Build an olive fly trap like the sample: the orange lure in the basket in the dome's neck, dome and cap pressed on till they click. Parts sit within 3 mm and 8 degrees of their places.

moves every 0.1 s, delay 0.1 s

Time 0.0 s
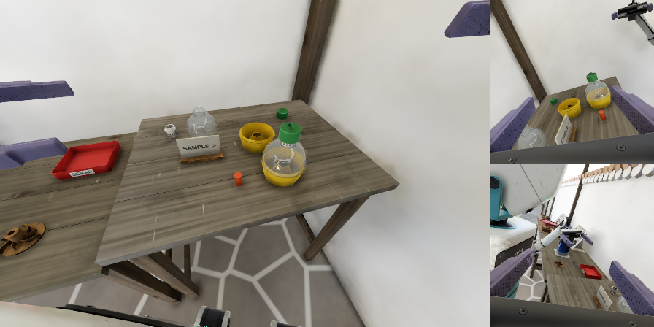C544 R545501281400507506504482598128e618564245 L428526308590507544541522412128e378582234

hold
B500500504
B500500516
B500500532
L499500500 B500500546
R499500501 L499500499 B500500557
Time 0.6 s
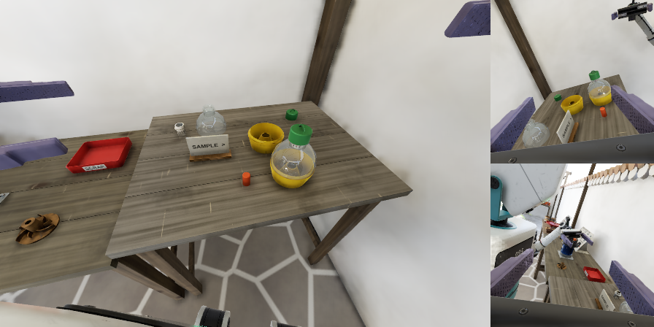C544 R545501281400507506504482598128e618564245 L428526308590507544542522412128e378582234

L499500499 B500500565
B500500569
B500500568
B500500564
B500500556
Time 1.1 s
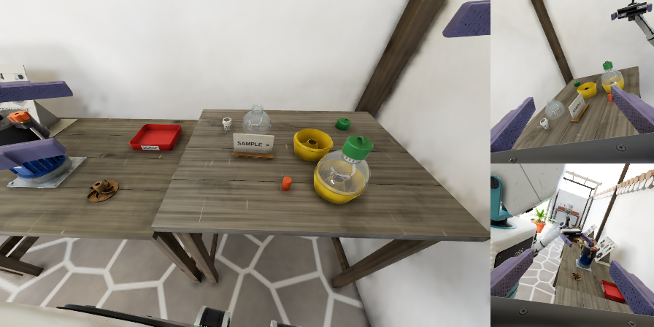C544 R545501281400507505504482598128e619564242 L428526308590507544542522412128e379582237

B500500545
B500500531
L501500501 B500500516
R501500499 L502500501
hold
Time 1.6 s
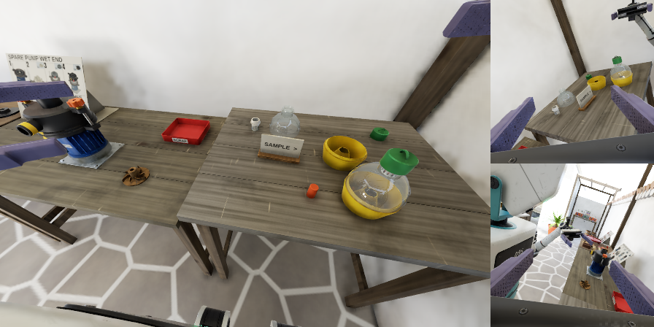C544 R545501281400507506504482598128e619564245 L428526308590507544542522412128e378582234

hold
hold
R500500502499501500460
R499499509496503499460
R497499518492506499460
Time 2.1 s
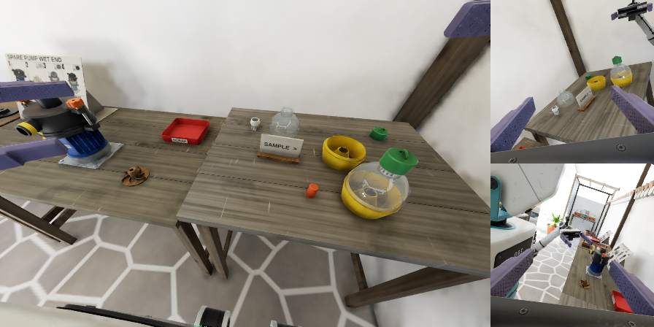C544 R545501281400507507506484599126e619564245 L428526308590507544541522412128e378582234

R496500529486510498464
R496502537483513497500
R495504541482514496500
R495506542481514495500
R495509542481514494500
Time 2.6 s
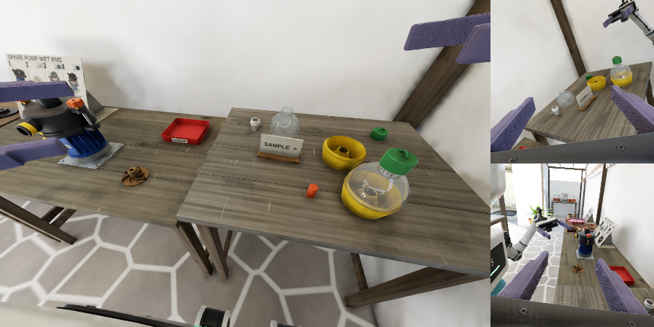C544 R543502300404518523526511596080e622555246 L428526308590507544542522412128e378582234

R496512543482515493500
R496515544482515492500
R495517544482515492500
R495520544483515490500
R495523545485515489500
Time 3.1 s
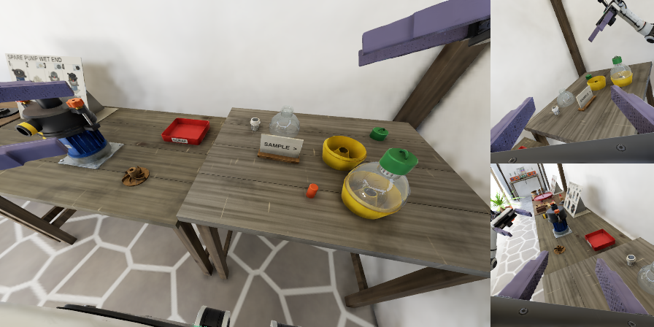C544 R541510324417541537553537577080e620542255 L428526308590507544542522412128e378582234

R495526547487516488500
R496528548488516487500
R496528548490516487500
R496530547493517487500
R497530547496517486500
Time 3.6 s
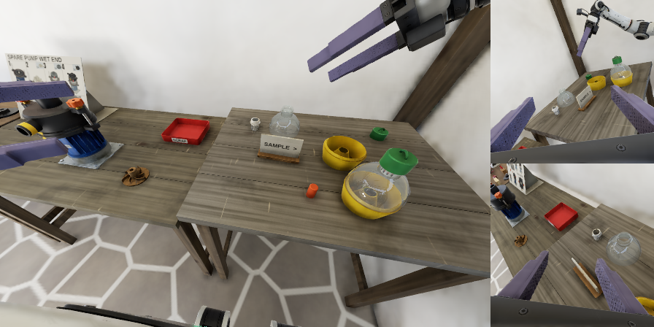C544 R538525349442568545580536549080e609530270 L428526308590507544542522412128e378582234

R498530546498517486500
R498531546500517487500
R498532546502517488500
R499532545504518488500
R499532543506519489500
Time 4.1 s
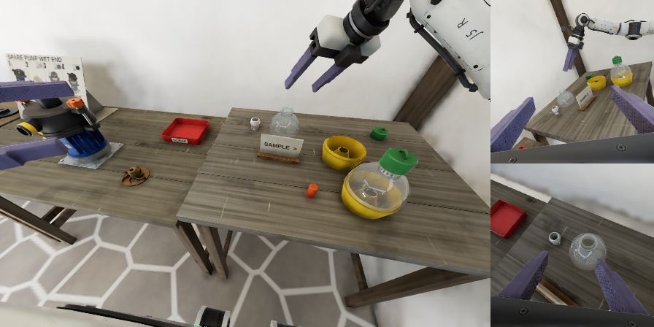C544 R538542375476579556597516519080e593524281 L428526308590507544542522412128e378582234

R500532538507518490500
R500530532506515492500
R500522522505511495500
R500514513504507497500
R500508506503504498500
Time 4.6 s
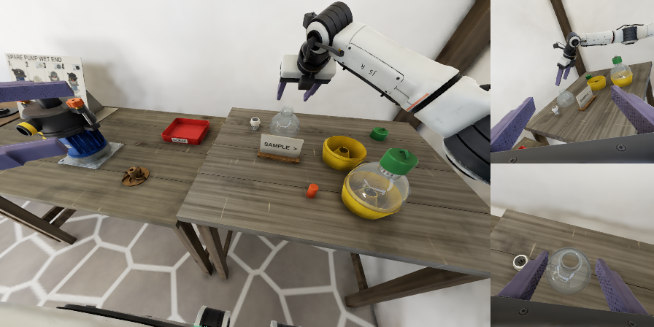C544 R539557392505574567600501491080e576527287 L428526308590507544542522412128e378582234

R500505503
R499503501500501500500
hold
hold
hold
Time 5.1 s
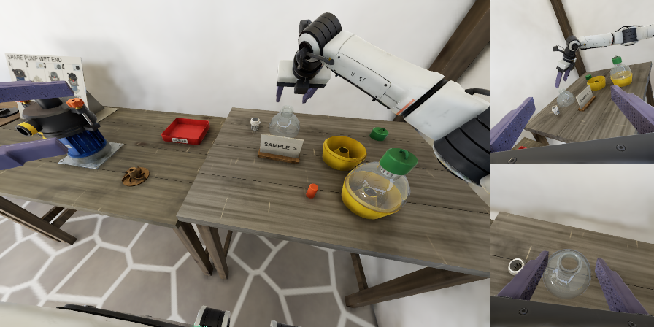C544 R538558393507574567599500489080e575527288 L428526308590507544541522412128e378582234

R500506505500500500484
R500514510
R500519511
R500518510501499500500
R500513507
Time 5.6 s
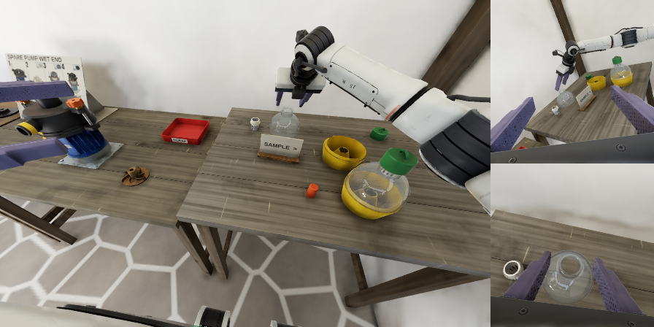C544 R538565397507574567599500490064e572530289 L428526308590507544542522412128e378582234

R501509505
R500505503
hold
R500501500
R500500500500500500460
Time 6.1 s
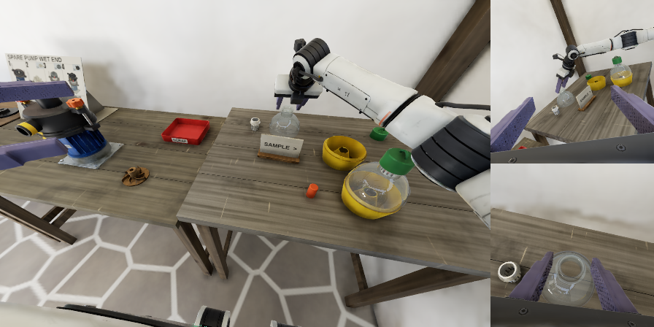C544 R539568399507573568600500490064e571531289 L428526308590507544541522412128e378582234

R500500500500500500460
R500500500500500500460
R500500500500500500460
R500500500500500500490
R500500500500500500490
R500498500500500500490
R501489499500501500500
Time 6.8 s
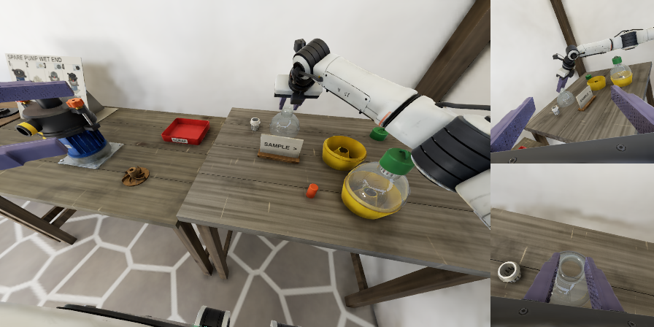C544 R539568399507573568600500490042e571531289 L428526308590507544541522412128e378582234

R503477496500502500500
R509466488500504500500
R518462480500505500500
R525465473500506500500
R529471468499506500500
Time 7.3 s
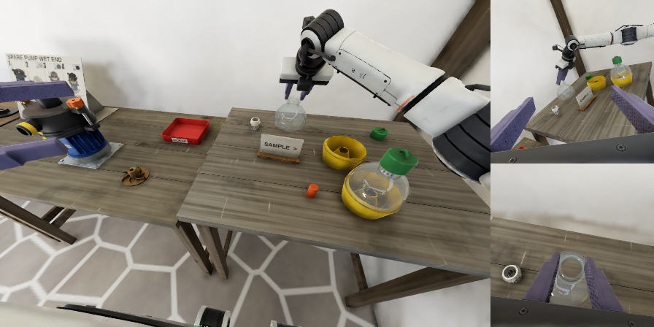C544 R543555393510573567599500485042e576525288 L428526308590507544541522412128e378582234

R532477464499506500500
R533481462499506500500
R534486461499506500500
R535489460499507500500e534503480
R536494459499507500500
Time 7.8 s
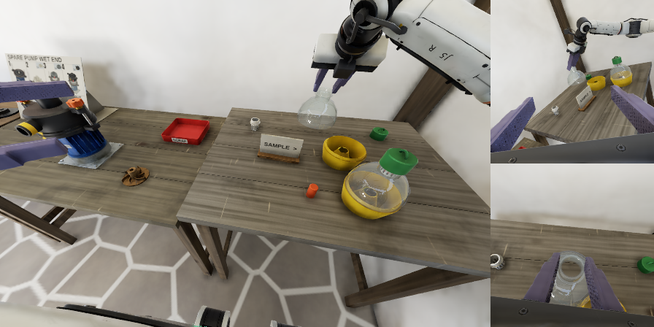C544 R560542374518573566597500474042e596521279 L428526308590507544541522412128e378582234

R535502461499506500500
R530513466499506500500
R523521473499505500500
R514521484499504500500
R507516493
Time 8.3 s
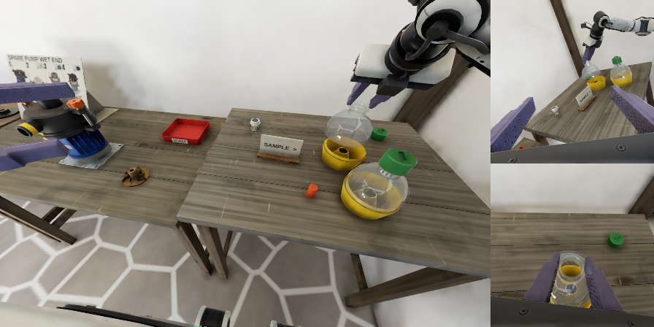C544 R576546355524573564593500464042e612527267 L428527308590507544541522412128e378582234

R502510498
R501506499500501500500
hold
hold
hold
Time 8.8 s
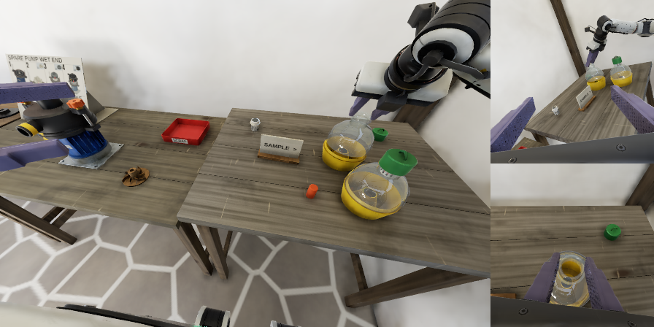C544 R578551353526573563592500461042e614529265 L428527308590507544541522412128e378582234

R500505500
R500510501
R500511501
R500509501
R500508500
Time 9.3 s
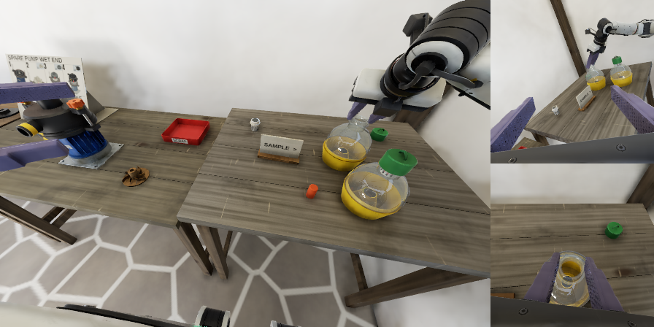C544 R578554353526573563592500461042e614531265 L428527308590507544541522412128e378582234

R500509500
R501509501
R501512501
R501516501
R502519502
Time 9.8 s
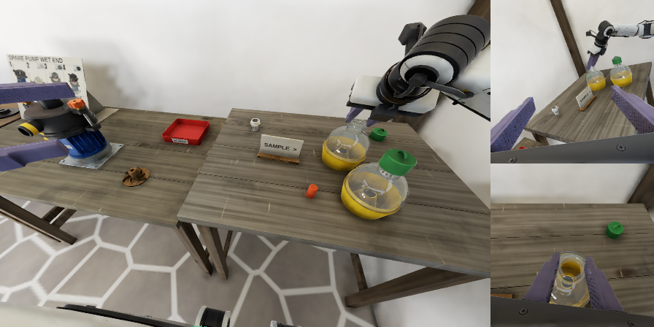C544 R578556354527572564592500461042e615533264 L428527308590507544542522412128e378582235

hold
R502517501
R501511501
R501505500
R501500500
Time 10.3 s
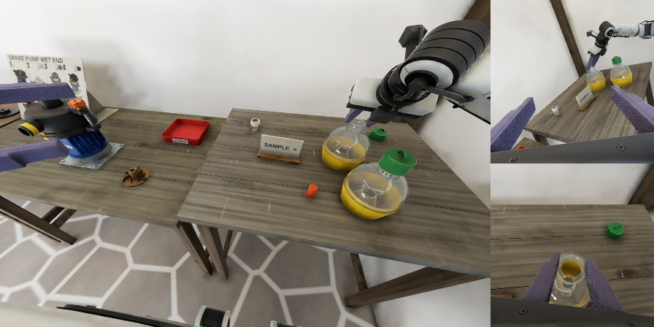C544 R578556353526572565592501462043e615533264 L428527308590507544542522412128e378582234

R501497500
R500495500
hold
R500498499
hold
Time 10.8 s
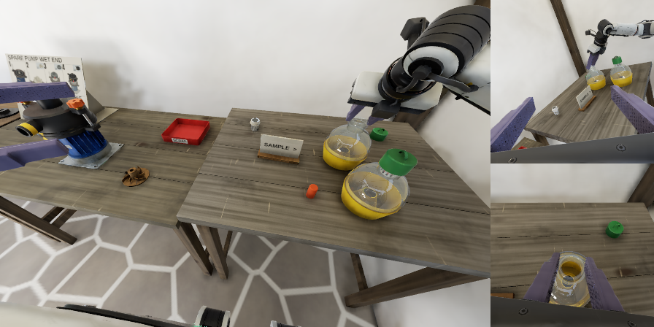C544 R578555353526573563592500461043e614531265 L428527308590507544541522412128e378582234

hold
hold
R500502500
R500505500500500500522
hold
R500501500
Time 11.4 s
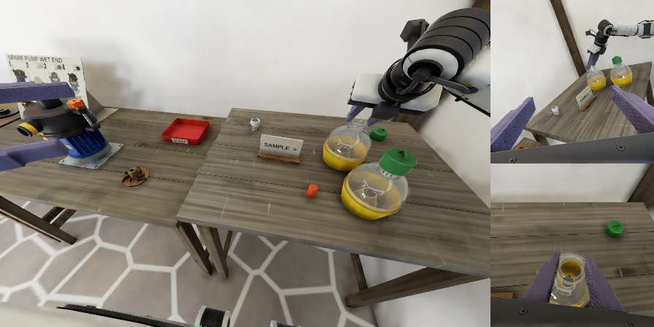C544 R578556353526573563592500461043e614532264 L428527308590507544541522412128e378582234

hold
hold
hold
hold
hold
R499490498
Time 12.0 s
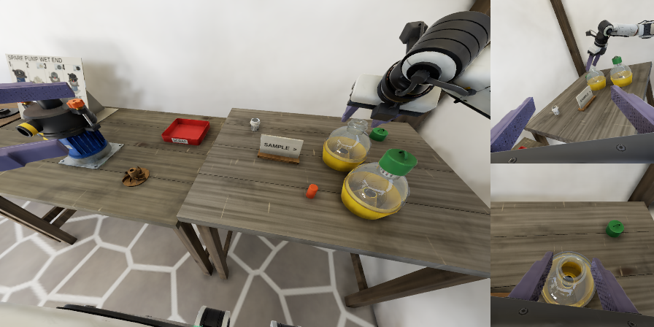C544 R578556353526573563592500461065e614532264 L428527308590507544541522412128e378582234

R495479497
R480478505500497500500
R465483516501494500500
R456490522501493499500
R453494523501493499500
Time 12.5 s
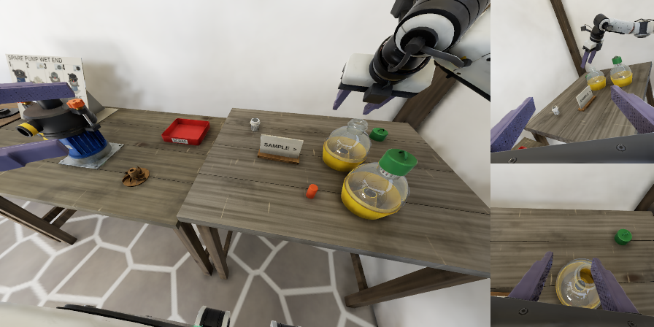C544 R567547357522573565594501467065e609528270 L428527308590507544542522412128e378582234

R452496523502493500500e468492522
R453497523502493500500e469493519
R452499523502492500500e469495517
R452501524502492500500e467497516
R453505524502492500500
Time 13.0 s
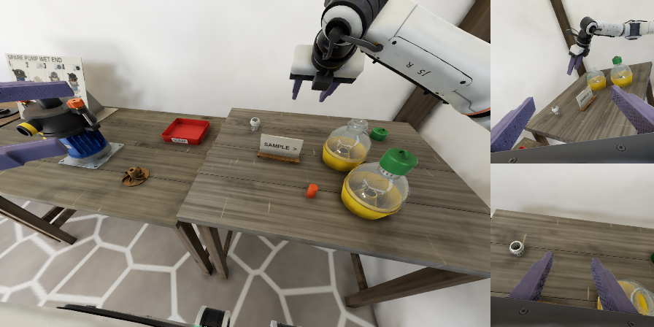C544 R541546370514572568598500480065e591524282 L428527308590507544542522412128e378582234

R454509525502492500500
R457515526502493500500
R461521527502493500500
R466529527502492500500
R472534526502492500500
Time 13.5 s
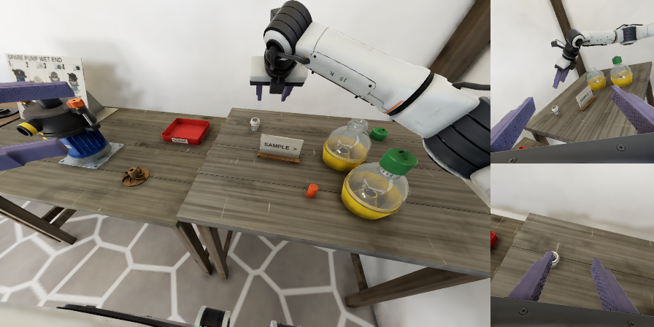C544 R517554384505570571600500493065e571525289 L428527308590507544542522412128e378582234

R480536523502493501500
R486535519502494501500
R492526513501495500500
R497517508501497500500
R499510504
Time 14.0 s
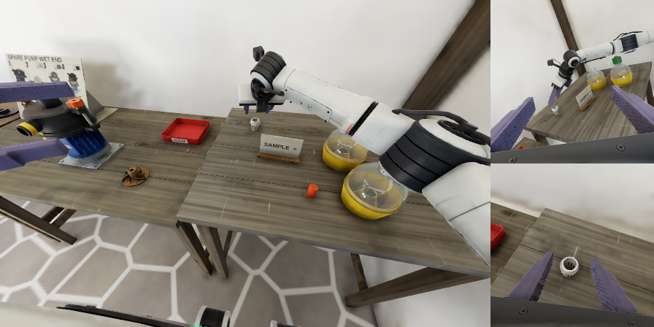C544 R509570394497569572600500504065e561534290 L428527308590507544542522412128e378582234

R500506502
R500502501500499500500
hold
hold
hold
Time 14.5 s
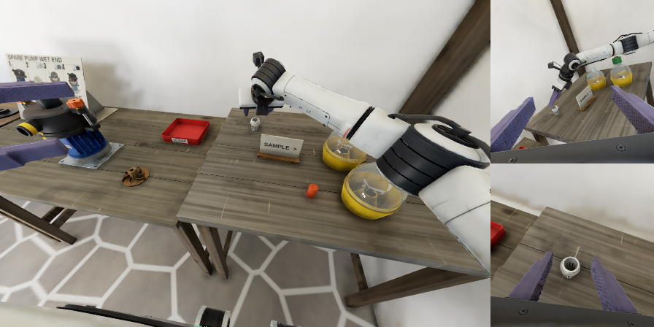C544 R508572395496568573600500506065e561535290 L428527308590507544541522412128e378582234

R500510506500501500488
R500520511
R499521511501500500500
R500514508
R500509504
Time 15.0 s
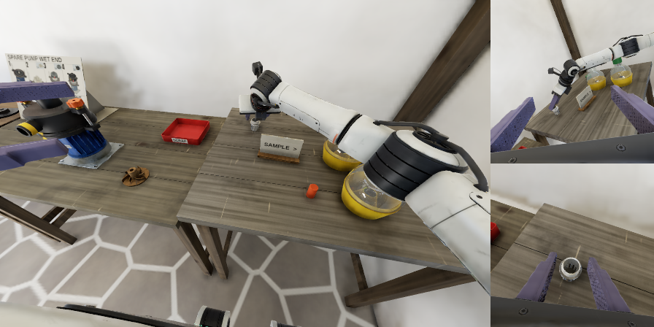C544 R508579399496568573600500505053e557538290 L428527308590507544542522412128e378582234

R499505502
R500502501
hold
hold
R500500500500500500460
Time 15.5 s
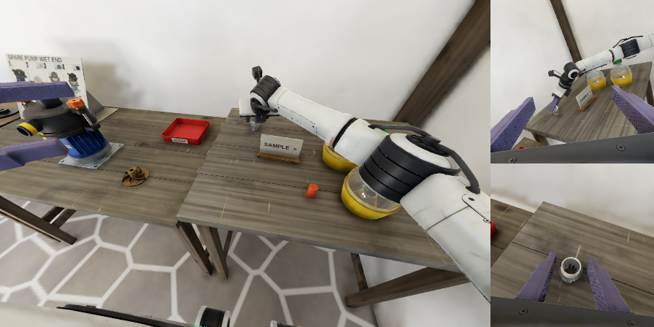C544 R508581400496568573600500505053e556539290 L428527308590507544541522412128e378582234

R500500500500500500460
R500500500500500500460
R500500500500500500460
hold
hold
R501494499
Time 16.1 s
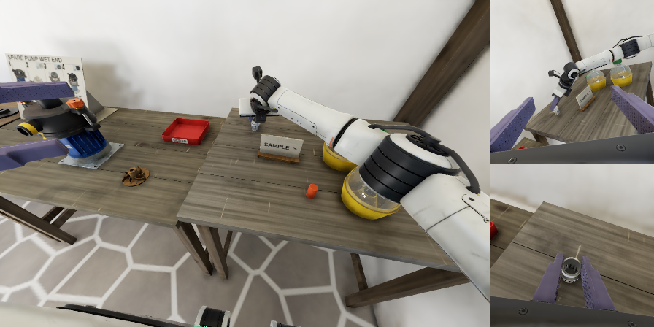C544 R508581400496568573600500505029e556539290 L428527308590507544541522412128e378582234

R503483498500501500500
R509470494
R518462487499502500500
R528461482499503501500
R533464478499503500500
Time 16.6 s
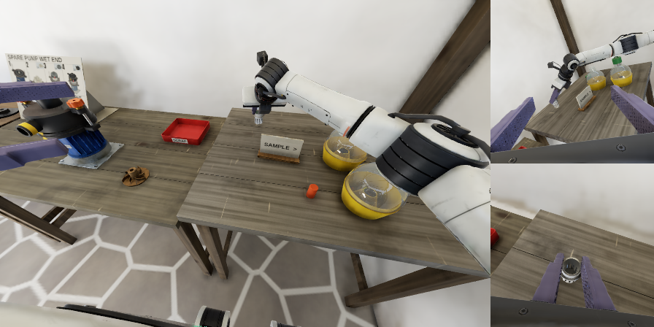C544 R513570397498568574600500503029e562534290 L428527308590507544541522412128e378582234

R536467476500503500500
R537470474500504500500
R539473473499504500500
R540474473499503500500
R541475473499503500500
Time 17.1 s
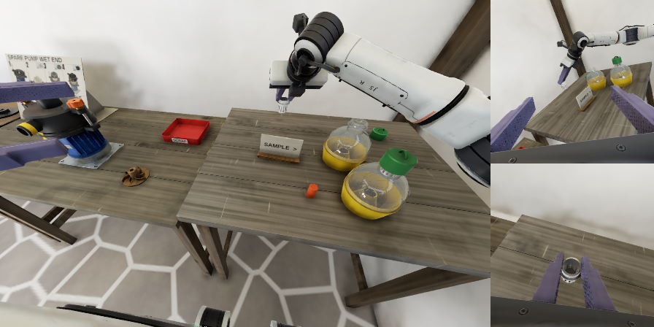C544 R534550382502567574600500496029e588527283 L428527308590507544541522412128e378582234

R541477473499504500500
R541478472499504500500
R543480471499503500500
R544483470499503500500
R544487470499503500500
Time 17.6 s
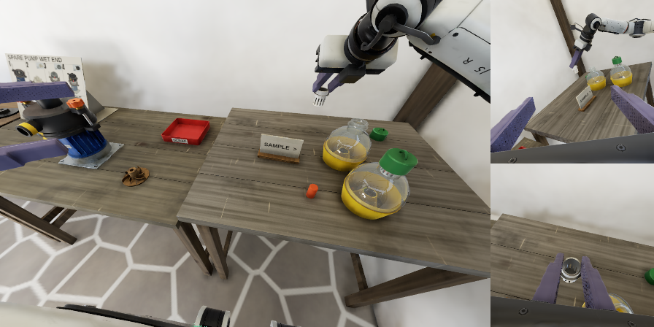C544 R557538366507568573600501490029e607524271 L428527308590507544541522412128e378582234

R542494472499503499500
R538505474499503499500
R529512480499503500500
R517514489
R507512496500501500500
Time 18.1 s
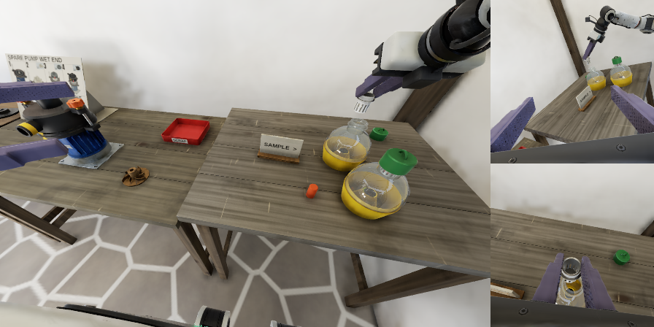C544 R576538353511568573599500485029e618526259 L428527308590507544541522412128e378582234

R503508499
hold
R500501500
hold
hold
R500507501
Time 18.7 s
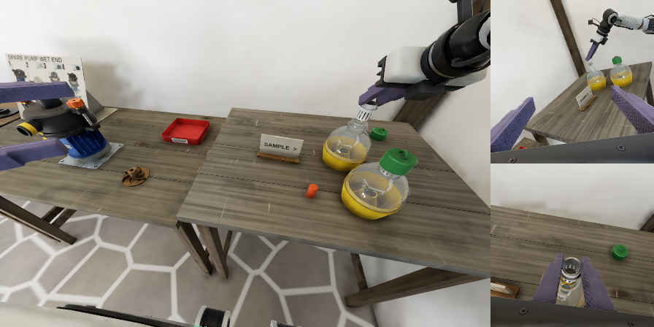C544 R578542352511568573599500485029e620528257 L428527308590507544541522412128e378582234

R500514502
R500518501
R500518500
R500515500
R500512500
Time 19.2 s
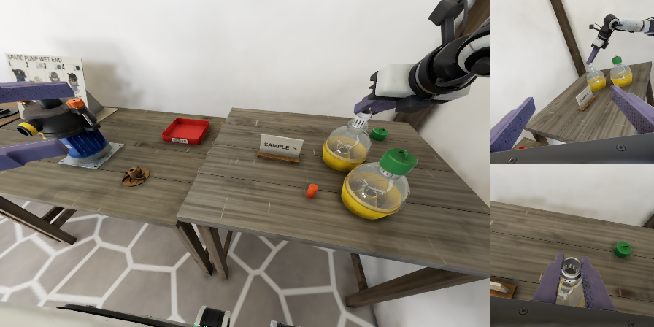C544 R578549353511568573599500485029e621531256 L428527308590507544541522412128e378582234

R500507500
R500504500500500500519
hold
hold
hold
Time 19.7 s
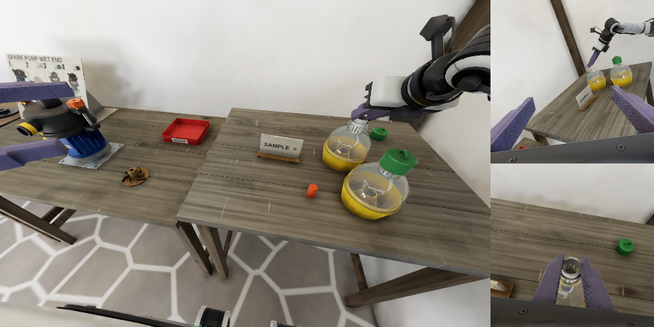C544 R578552353511568573599500485029e621533255 L428527308590507544541522412128e378582234

hold
hold
hold
hold
R499490497
R497481493499500500508
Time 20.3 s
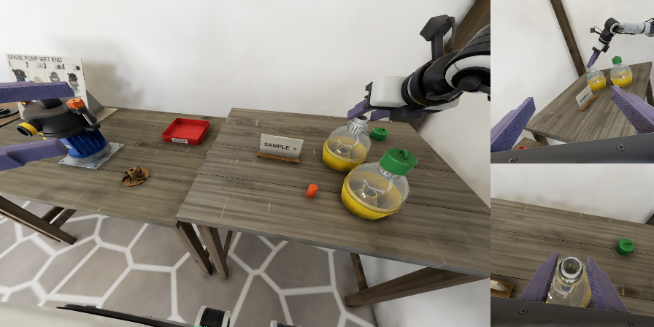C544 R578552352511568572599500484048e621533255 L428527308590507544541522412128e378582234

R487483482498501500500
R477491472496502501500
R471500465495502501500e494491508
R469507462495503501500e493491509
R469512462495503501500
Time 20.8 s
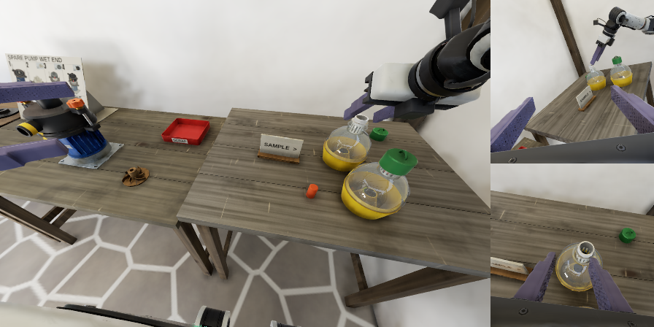C544 R567547339512572568598500482056e619528258 L428527308590507544541522412128e378582234

R469514463494503501500e489490513
R469516463494502501500e488481511
R469520464494502501500e487473509
R471525467494503502500e486477510
R473530472494503502500e484482512
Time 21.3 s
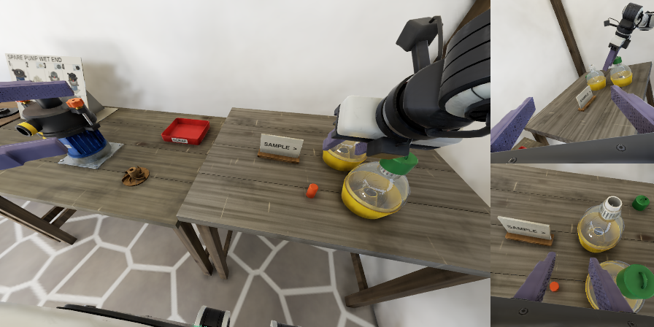C544 R550556319514578561597500477056e614520264 L428526308590507544541522412128e378582234

R480533481494502501500e486494513
R487532490495501501500e490506511
R493525497497501501500
R498515500498501501500
R499507501
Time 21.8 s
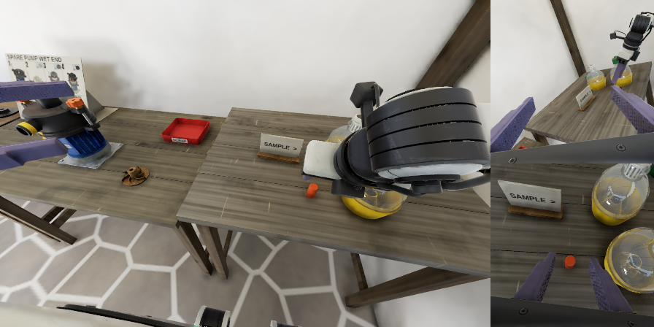C544 R542571312515583554596500473056e607518270 L428526308590507544541522412128e378582234

R500504501
R500502501
hold
hold
R502510506499500500486
R504520511
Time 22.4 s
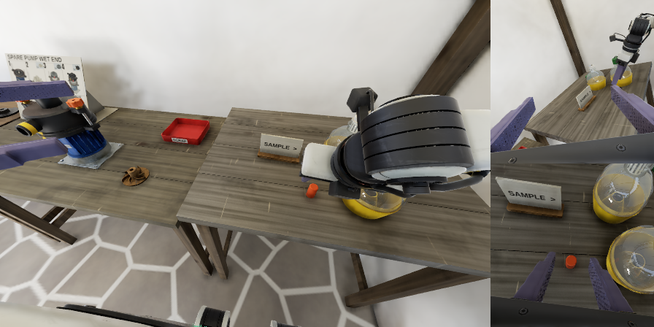C544 R542573313515583554596500473056e607520270 L428526308590507544541522412128e378582234

R504520511
R502515508
R501510504
R501505502
R500502501
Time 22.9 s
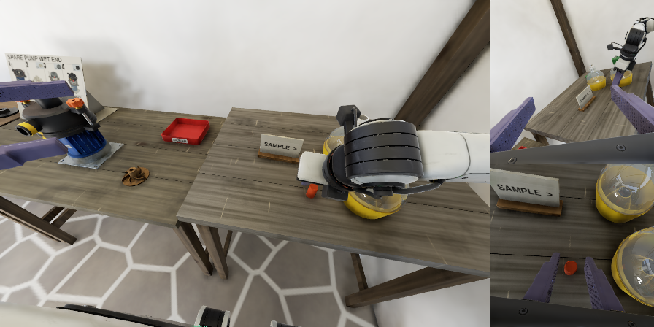C544 R544582317515584553596500473042e608525270 L428526308590507544541522412128e378582234

hold
R500500500
R500500500500500500460
R500500500500500500460
R500500500500500500460
hold
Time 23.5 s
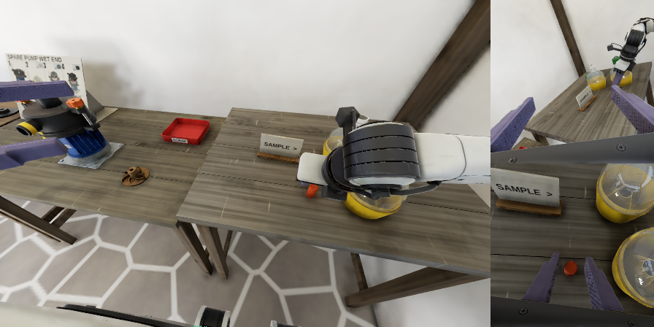C544 R544582317515584553596500473041e608525270 L428526308590507544541522412128e378582234

R500500500500500500470
hold
R500498500
R501488501
R503476503500499500500
R507464508500498500500
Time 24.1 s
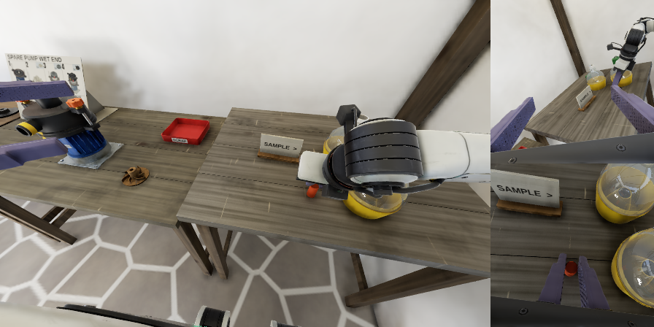C544 R544580317515584553596500473021e608524270 L428526308590507544541522412128e378582234

R513456514500498500500
R518455519500498500500e509480486
R521457523501498500500
R523459525501498500500
R525462527500497499500
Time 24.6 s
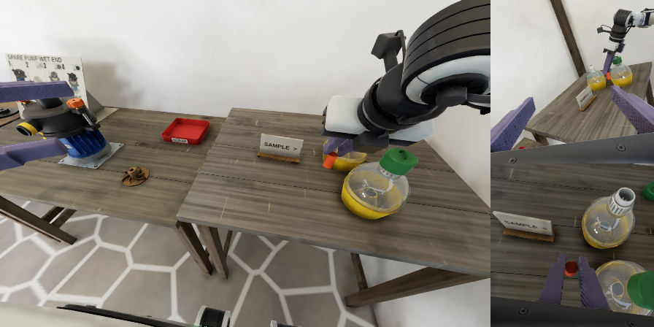C544 R553555327512584554597500477021e613514263 L428526308590507544542522412128e378582234

R527464528
R528465529501498500500
R529468531501498500500
R530473532501498500500
R529487531501498499500
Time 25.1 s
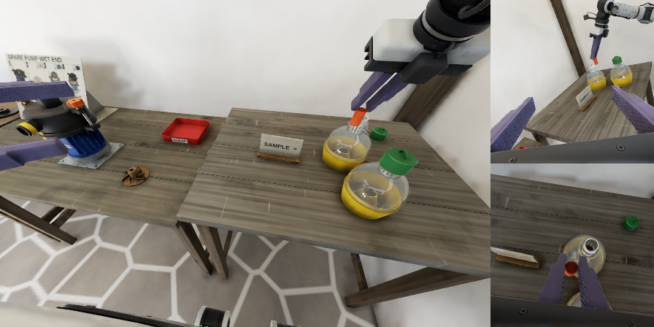C544 R567538341510584553598500481021e613510261 L428526308590507544542522412128e378582234

R526501527501498499500
R516510518
R507513508501499500500
R502510502
R501506501
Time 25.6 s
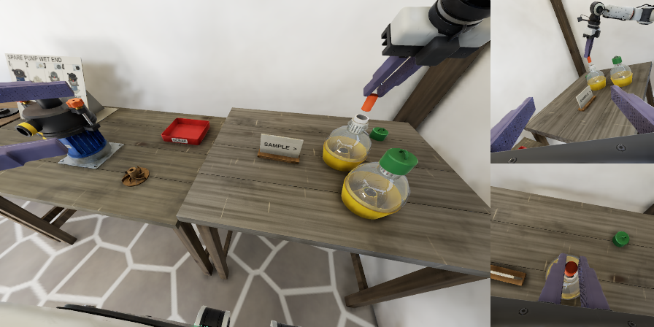C544 R578538353508584554599500485021e614513262 L428527308590507544542522412128e378582234

hold
hold
hold
R500507499
R499515499
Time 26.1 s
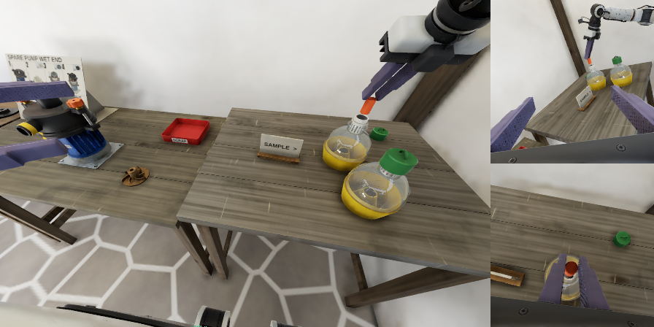C544 R578539353508583555599500485021e614513262 L428526308590507544541522412128e378582234

R500519499
R500518499
R500516500
R500513500
R500508500
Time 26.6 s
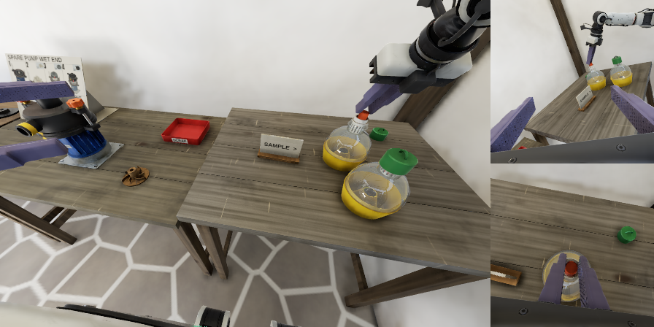C544 R578549353508583555599500485021e616517260 L428526308590507544541522412128e378582234

R500505500500500500515
hold
hold
hold
hold
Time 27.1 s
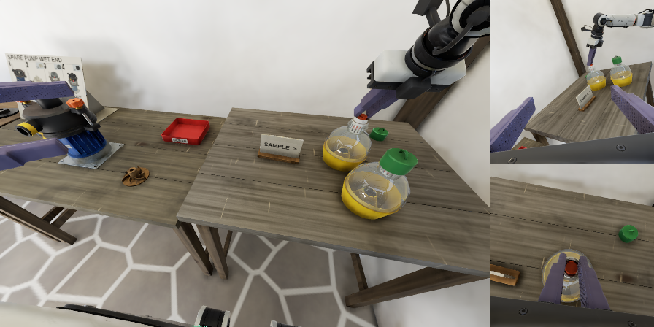C544 R578550353508583555599500485026e616518260 L428526308590507544541522412128e378582234

hold
hold
R500495500e500494498
R500491500
R499492500
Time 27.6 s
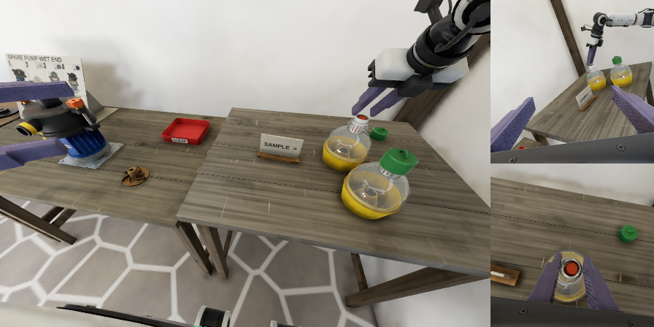C544 R578549353509583555599500485036e616517260 L428526308590507544541522412128e378582234

R499496500
hold
hold
hold
R501502500500500500513
R502505500
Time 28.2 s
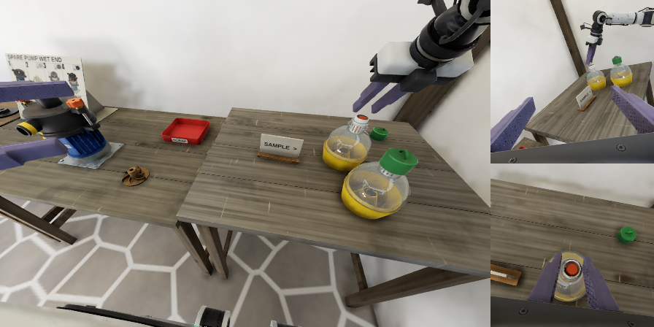C544 R578548353508583555599500485036e616516260 L428526308590507544541522412128e378582234

R502507500
R501507501
R500506500
R500506500
R500506500
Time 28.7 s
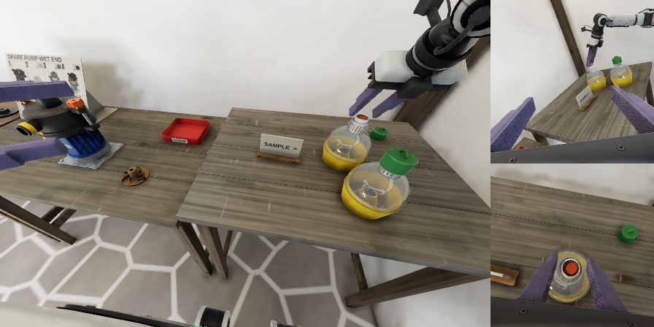C544 R578551353508583555599500485049e616517260 L428526308590507544541522412128e378582234

R500505500
hold
hold
R500500500500500500481
hold
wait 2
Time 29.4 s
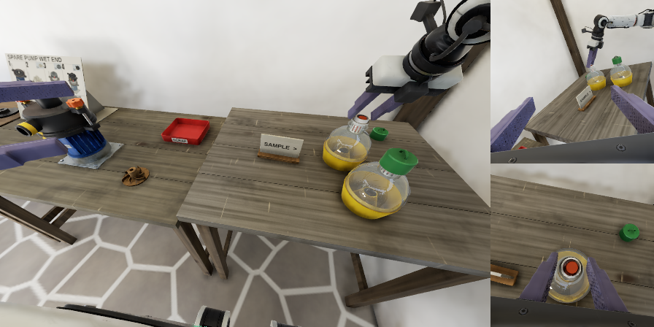C544 R578552353508583555599500485048e617518260 L428526308590507544541522412128e378582234

hold
R500500500500500500497
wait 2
R500500500500500500496
R499500500500500500509
R499500500500500500518
R499500500
hold
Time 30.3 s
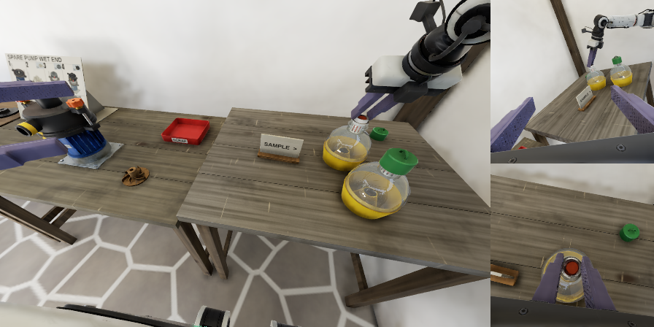C544 R578552353508583555599500485030e617518260 L428526308590507544541522412128e378582234

hold
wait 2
R500499500
R500494500
R500488500
R500489500
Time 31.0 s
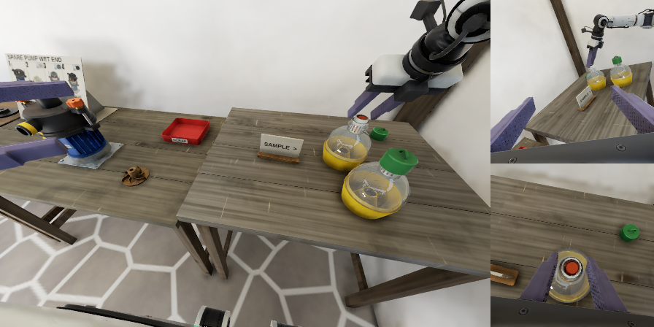C544 R578551353508583555599500485048e616517260 L428526308590507544541522412128e378582234

R499492500
R500494500
R500496500
hold
hold
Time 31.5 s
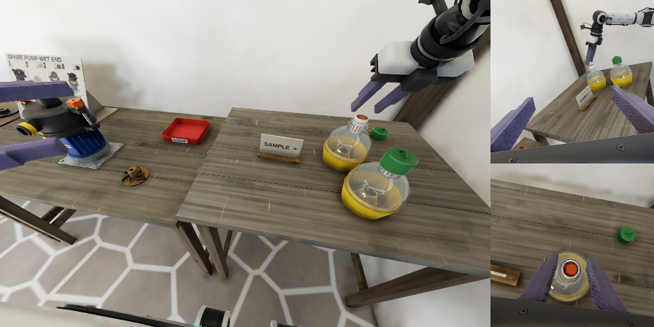C544 R578547353508583555599500485048e616516260 L428526308590507544541522412128e378582234

hold
R505492501
R513487504501502500540
R527495512502504499500
R541508520503505499500
R548516523504506499500
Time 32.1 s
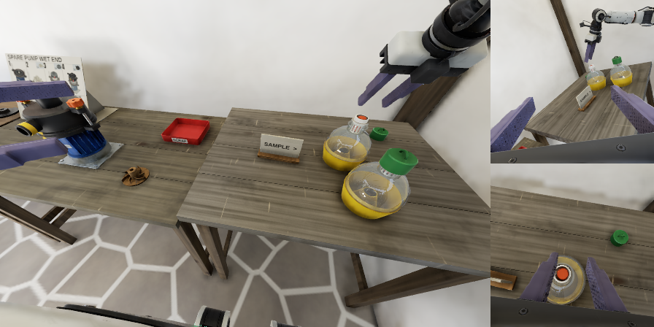C544 R584544355511583555598499482048e616516260 L428526308590507544542522412128e378582234

R548519523504506499500
R546522523504506499500
R545525523505506498500
R542528523505506498500
R538531523504506499500
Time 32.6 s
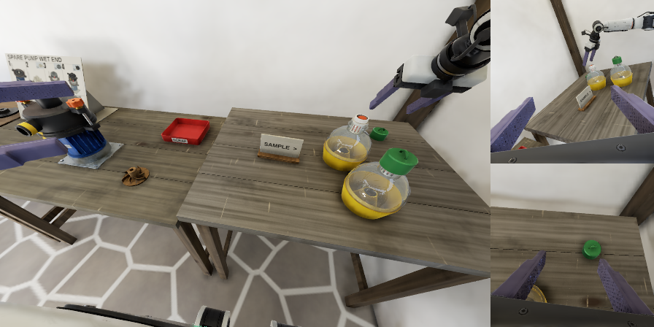C544 R612557369519578560595499470088e618524259 L428526308590507544542522412128e378582234

R531533522504505499500
R525533520504505498500
R516525514503504499500
R507517509502502499500
R503509505
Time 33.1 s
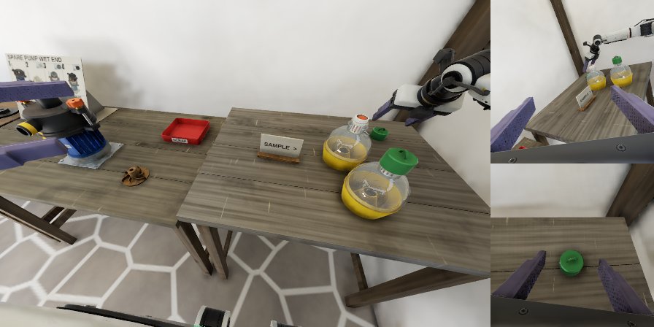C544 R626572379525575562593500462088e615530263 L428526308590507544542522412128e378582234

R502505503501501500500
R500502502
hold
hold
hold
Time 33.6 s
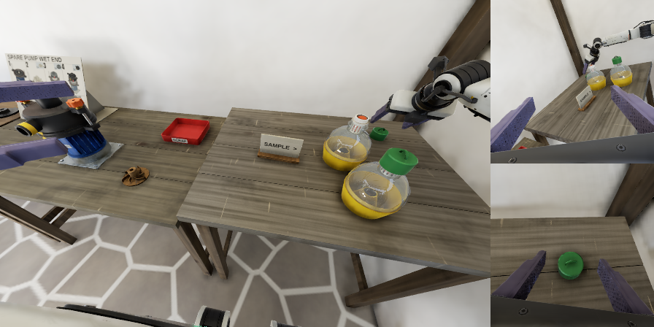C544 R627575380526574562592500461088e615532264 L428526308590507544541522412128e378582234

R502509503500500500484
R504518507
R504525509
R504525509500499500500
R503519507
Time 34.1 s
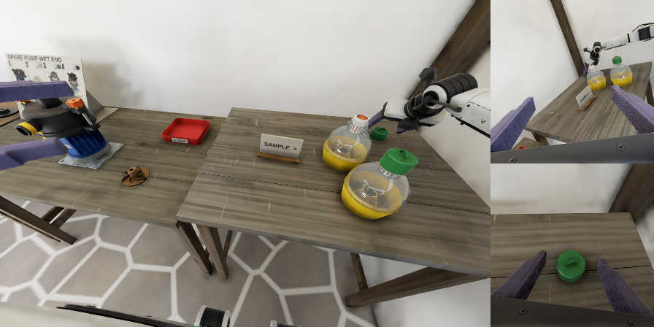C544 R628583383526574562592500461075e613534266 L428526308590507544542522412128e378582234

R502513504
R501507502
R500504501
hold
hold
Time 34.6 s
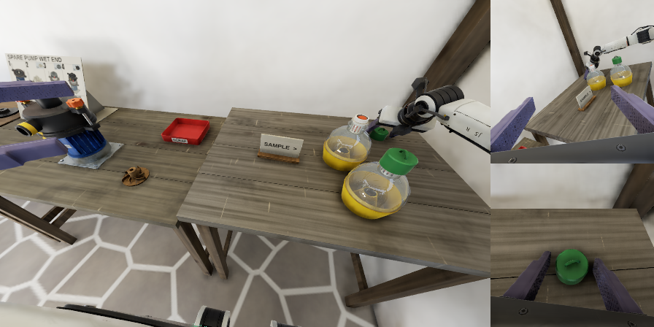C544 R629588385526574563592500462072e611537268 L428526308590507544541522412128e378582234

R500500500500500500460
R500500500500500500460
R500500500500500500460
hold
R500500500500500500460
R500500500500500500490
R500498499500500500490
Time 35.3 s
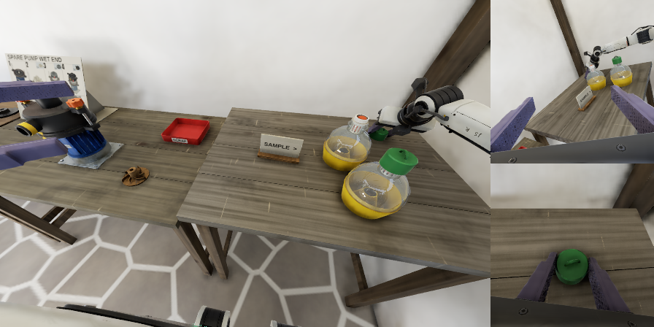C544 R629588385526574563592500462052e611537268 L428526308590507544541522412128e378582234

R499489499500500500490e502490499
R497477498500499500500e503487499
R490466494500498500500e507485494
R483460489500497500500
R477458485500496500500
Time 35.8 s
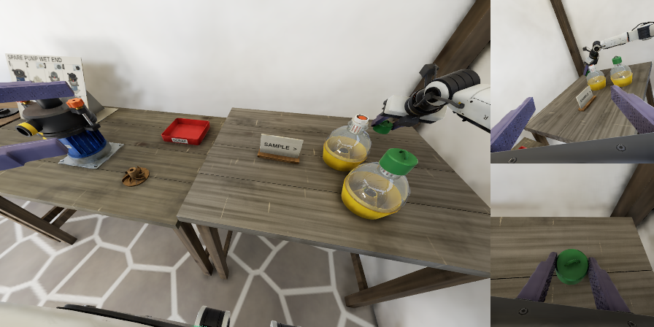C544 R626577383525573563593500464052e613533266 L428527308590507544541522412128e378582234

R472460483499495500500
R469463481499495500500
R467465479500495501500
R466467478500496501500
R465469478499496500500
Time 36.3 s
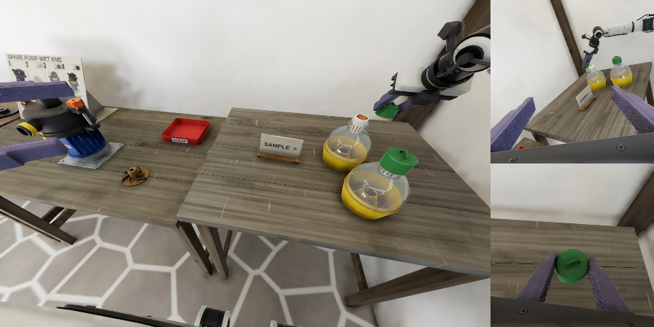C544 R610556373519573566596500472052e618524259 L428526308590507544541522412128e378582234

R464471477499495500500
R463472476499495501500
R462475475499496501500
R460481475499496500500
R463494477500496500500
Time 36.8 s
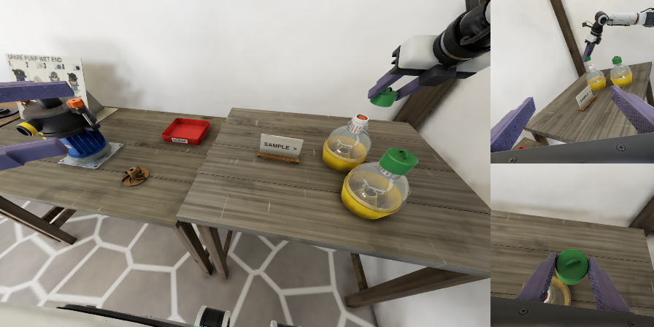C544 R589541359514573566598500480052e619518256 L428526308590507544541522412128e378582234

R470507481500496500500
R482513489
R492512495499498501500e502501497
R497509498
R499505499
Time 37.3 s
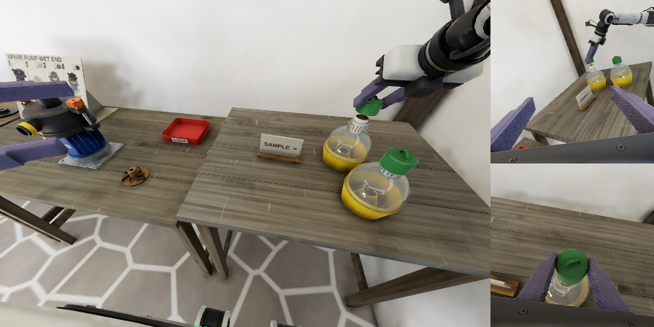C544 R578544352510574567599500485052e620518255 L428526308590507544541522412128e378582234

R499503500
hold
hold
hold
R500506501
R499513502
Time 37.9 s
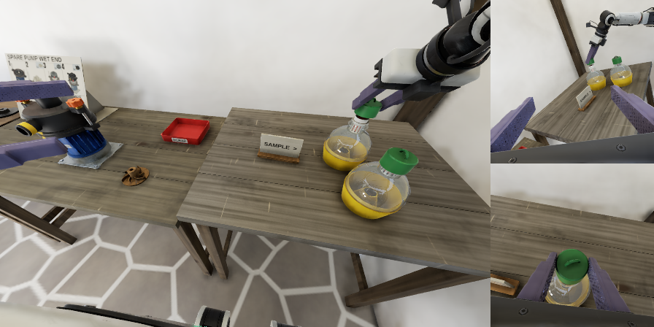C544 R578546352510574567599500485052e620518255 L428526308590507544541522412128e378582234

R500516501
R500514500
R500511500
R500510500
R500509501
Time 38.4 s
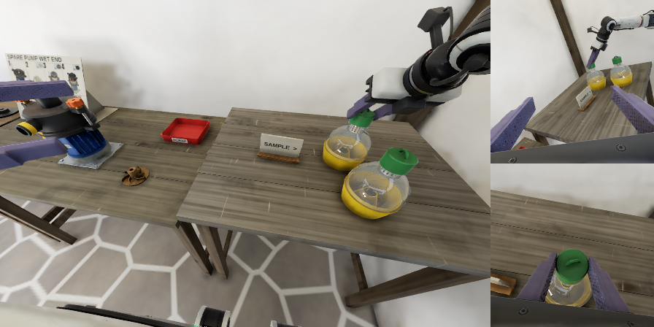C544 R578553353510574567599500485052e621521254 L428526308590507544541522412128e378582234

R500508501
R500510501
R501513501
R501513502
hold
R501507501
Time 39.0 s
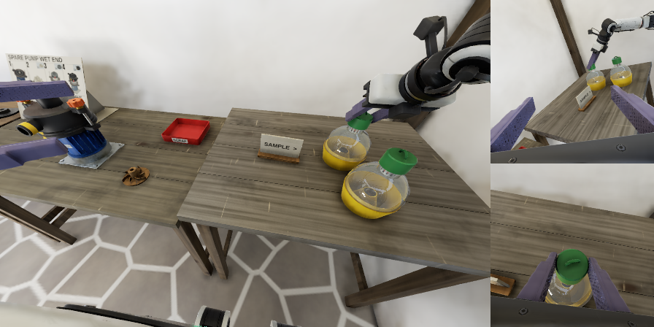C544 R578554353510573568599500485052e621523255 L428526308590507544542522412128e378582235

R500502500
R500499500
R500496499
R500495499
R500495500
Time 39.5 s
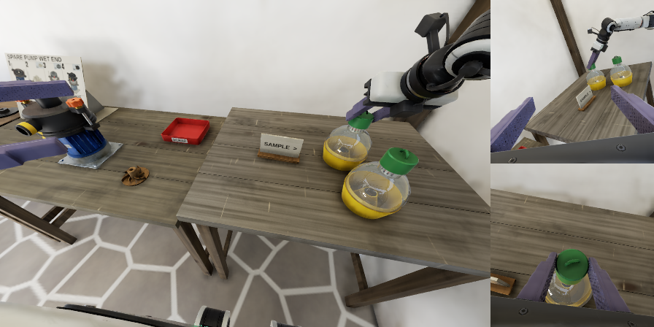C544 R578553353510574567599500485052e621522254 L428526308590507544541522412128e378581234

hold
hold
hold
R500502500
R500505500500500500522
hold
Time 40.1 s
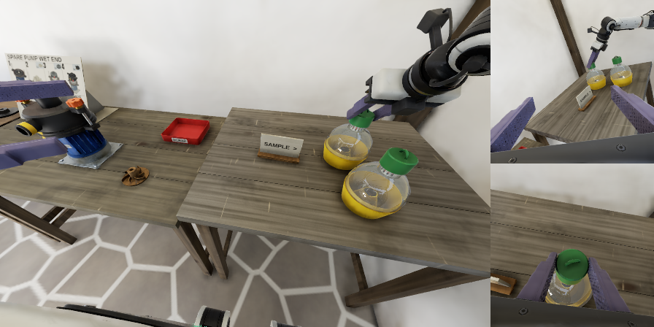C544 R578553353510574567599500485052e621522254 L428526308590507544541522412128e378582234

hold
hold
hold
hold
R500499500
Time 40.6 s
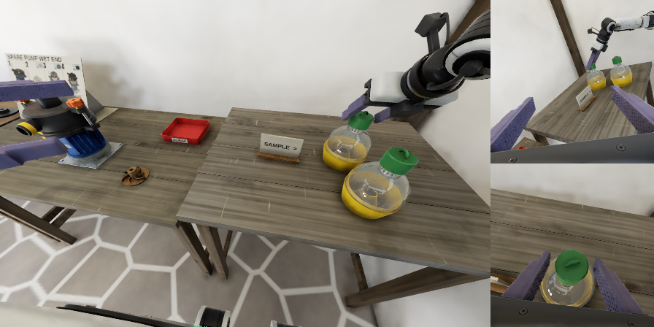C544 R578554353510574567599500485074e621522254 L428526308590507544541522412128e378582234

R500491499
R500481496
R500471491
R500465485
R503468475e505486487
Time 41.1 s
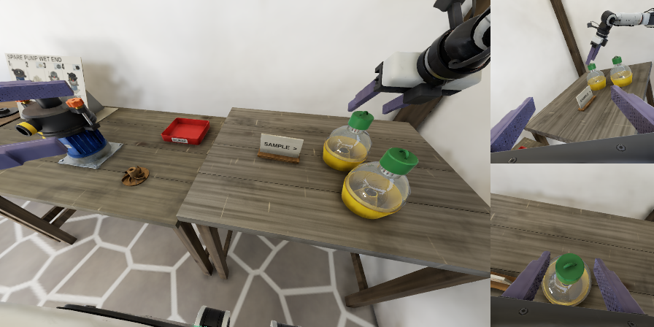C544 R578544350510574567599500485074e621519254 L428526308590507544541522412128e378582234

R506475466e510489479
R508484464
R508490466
R506495475
R503497484
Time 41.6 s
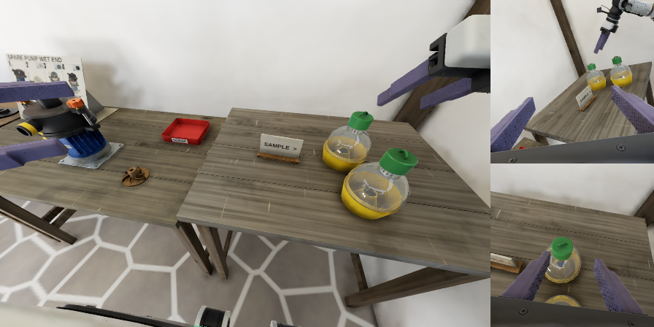C544 R582533331510573567599500485074e626516242 L428527308590507544541522412128e378582234

R501499492
hold
hold
hold
hold
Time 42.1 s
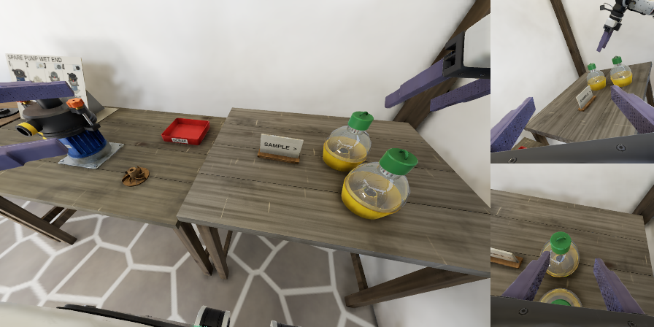C544 R582533329510574567599500485074e627516241 L428527308590507544541522412128e378582234

hold
hold
hold
hold
hold
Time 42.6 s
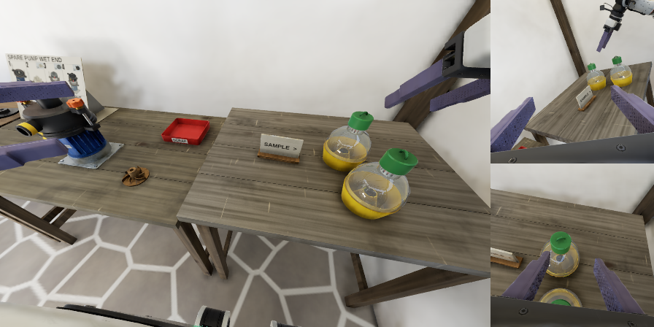C544 R582533329510574567599500485074e627516241 L428527308590507544541522412128e378582234

done
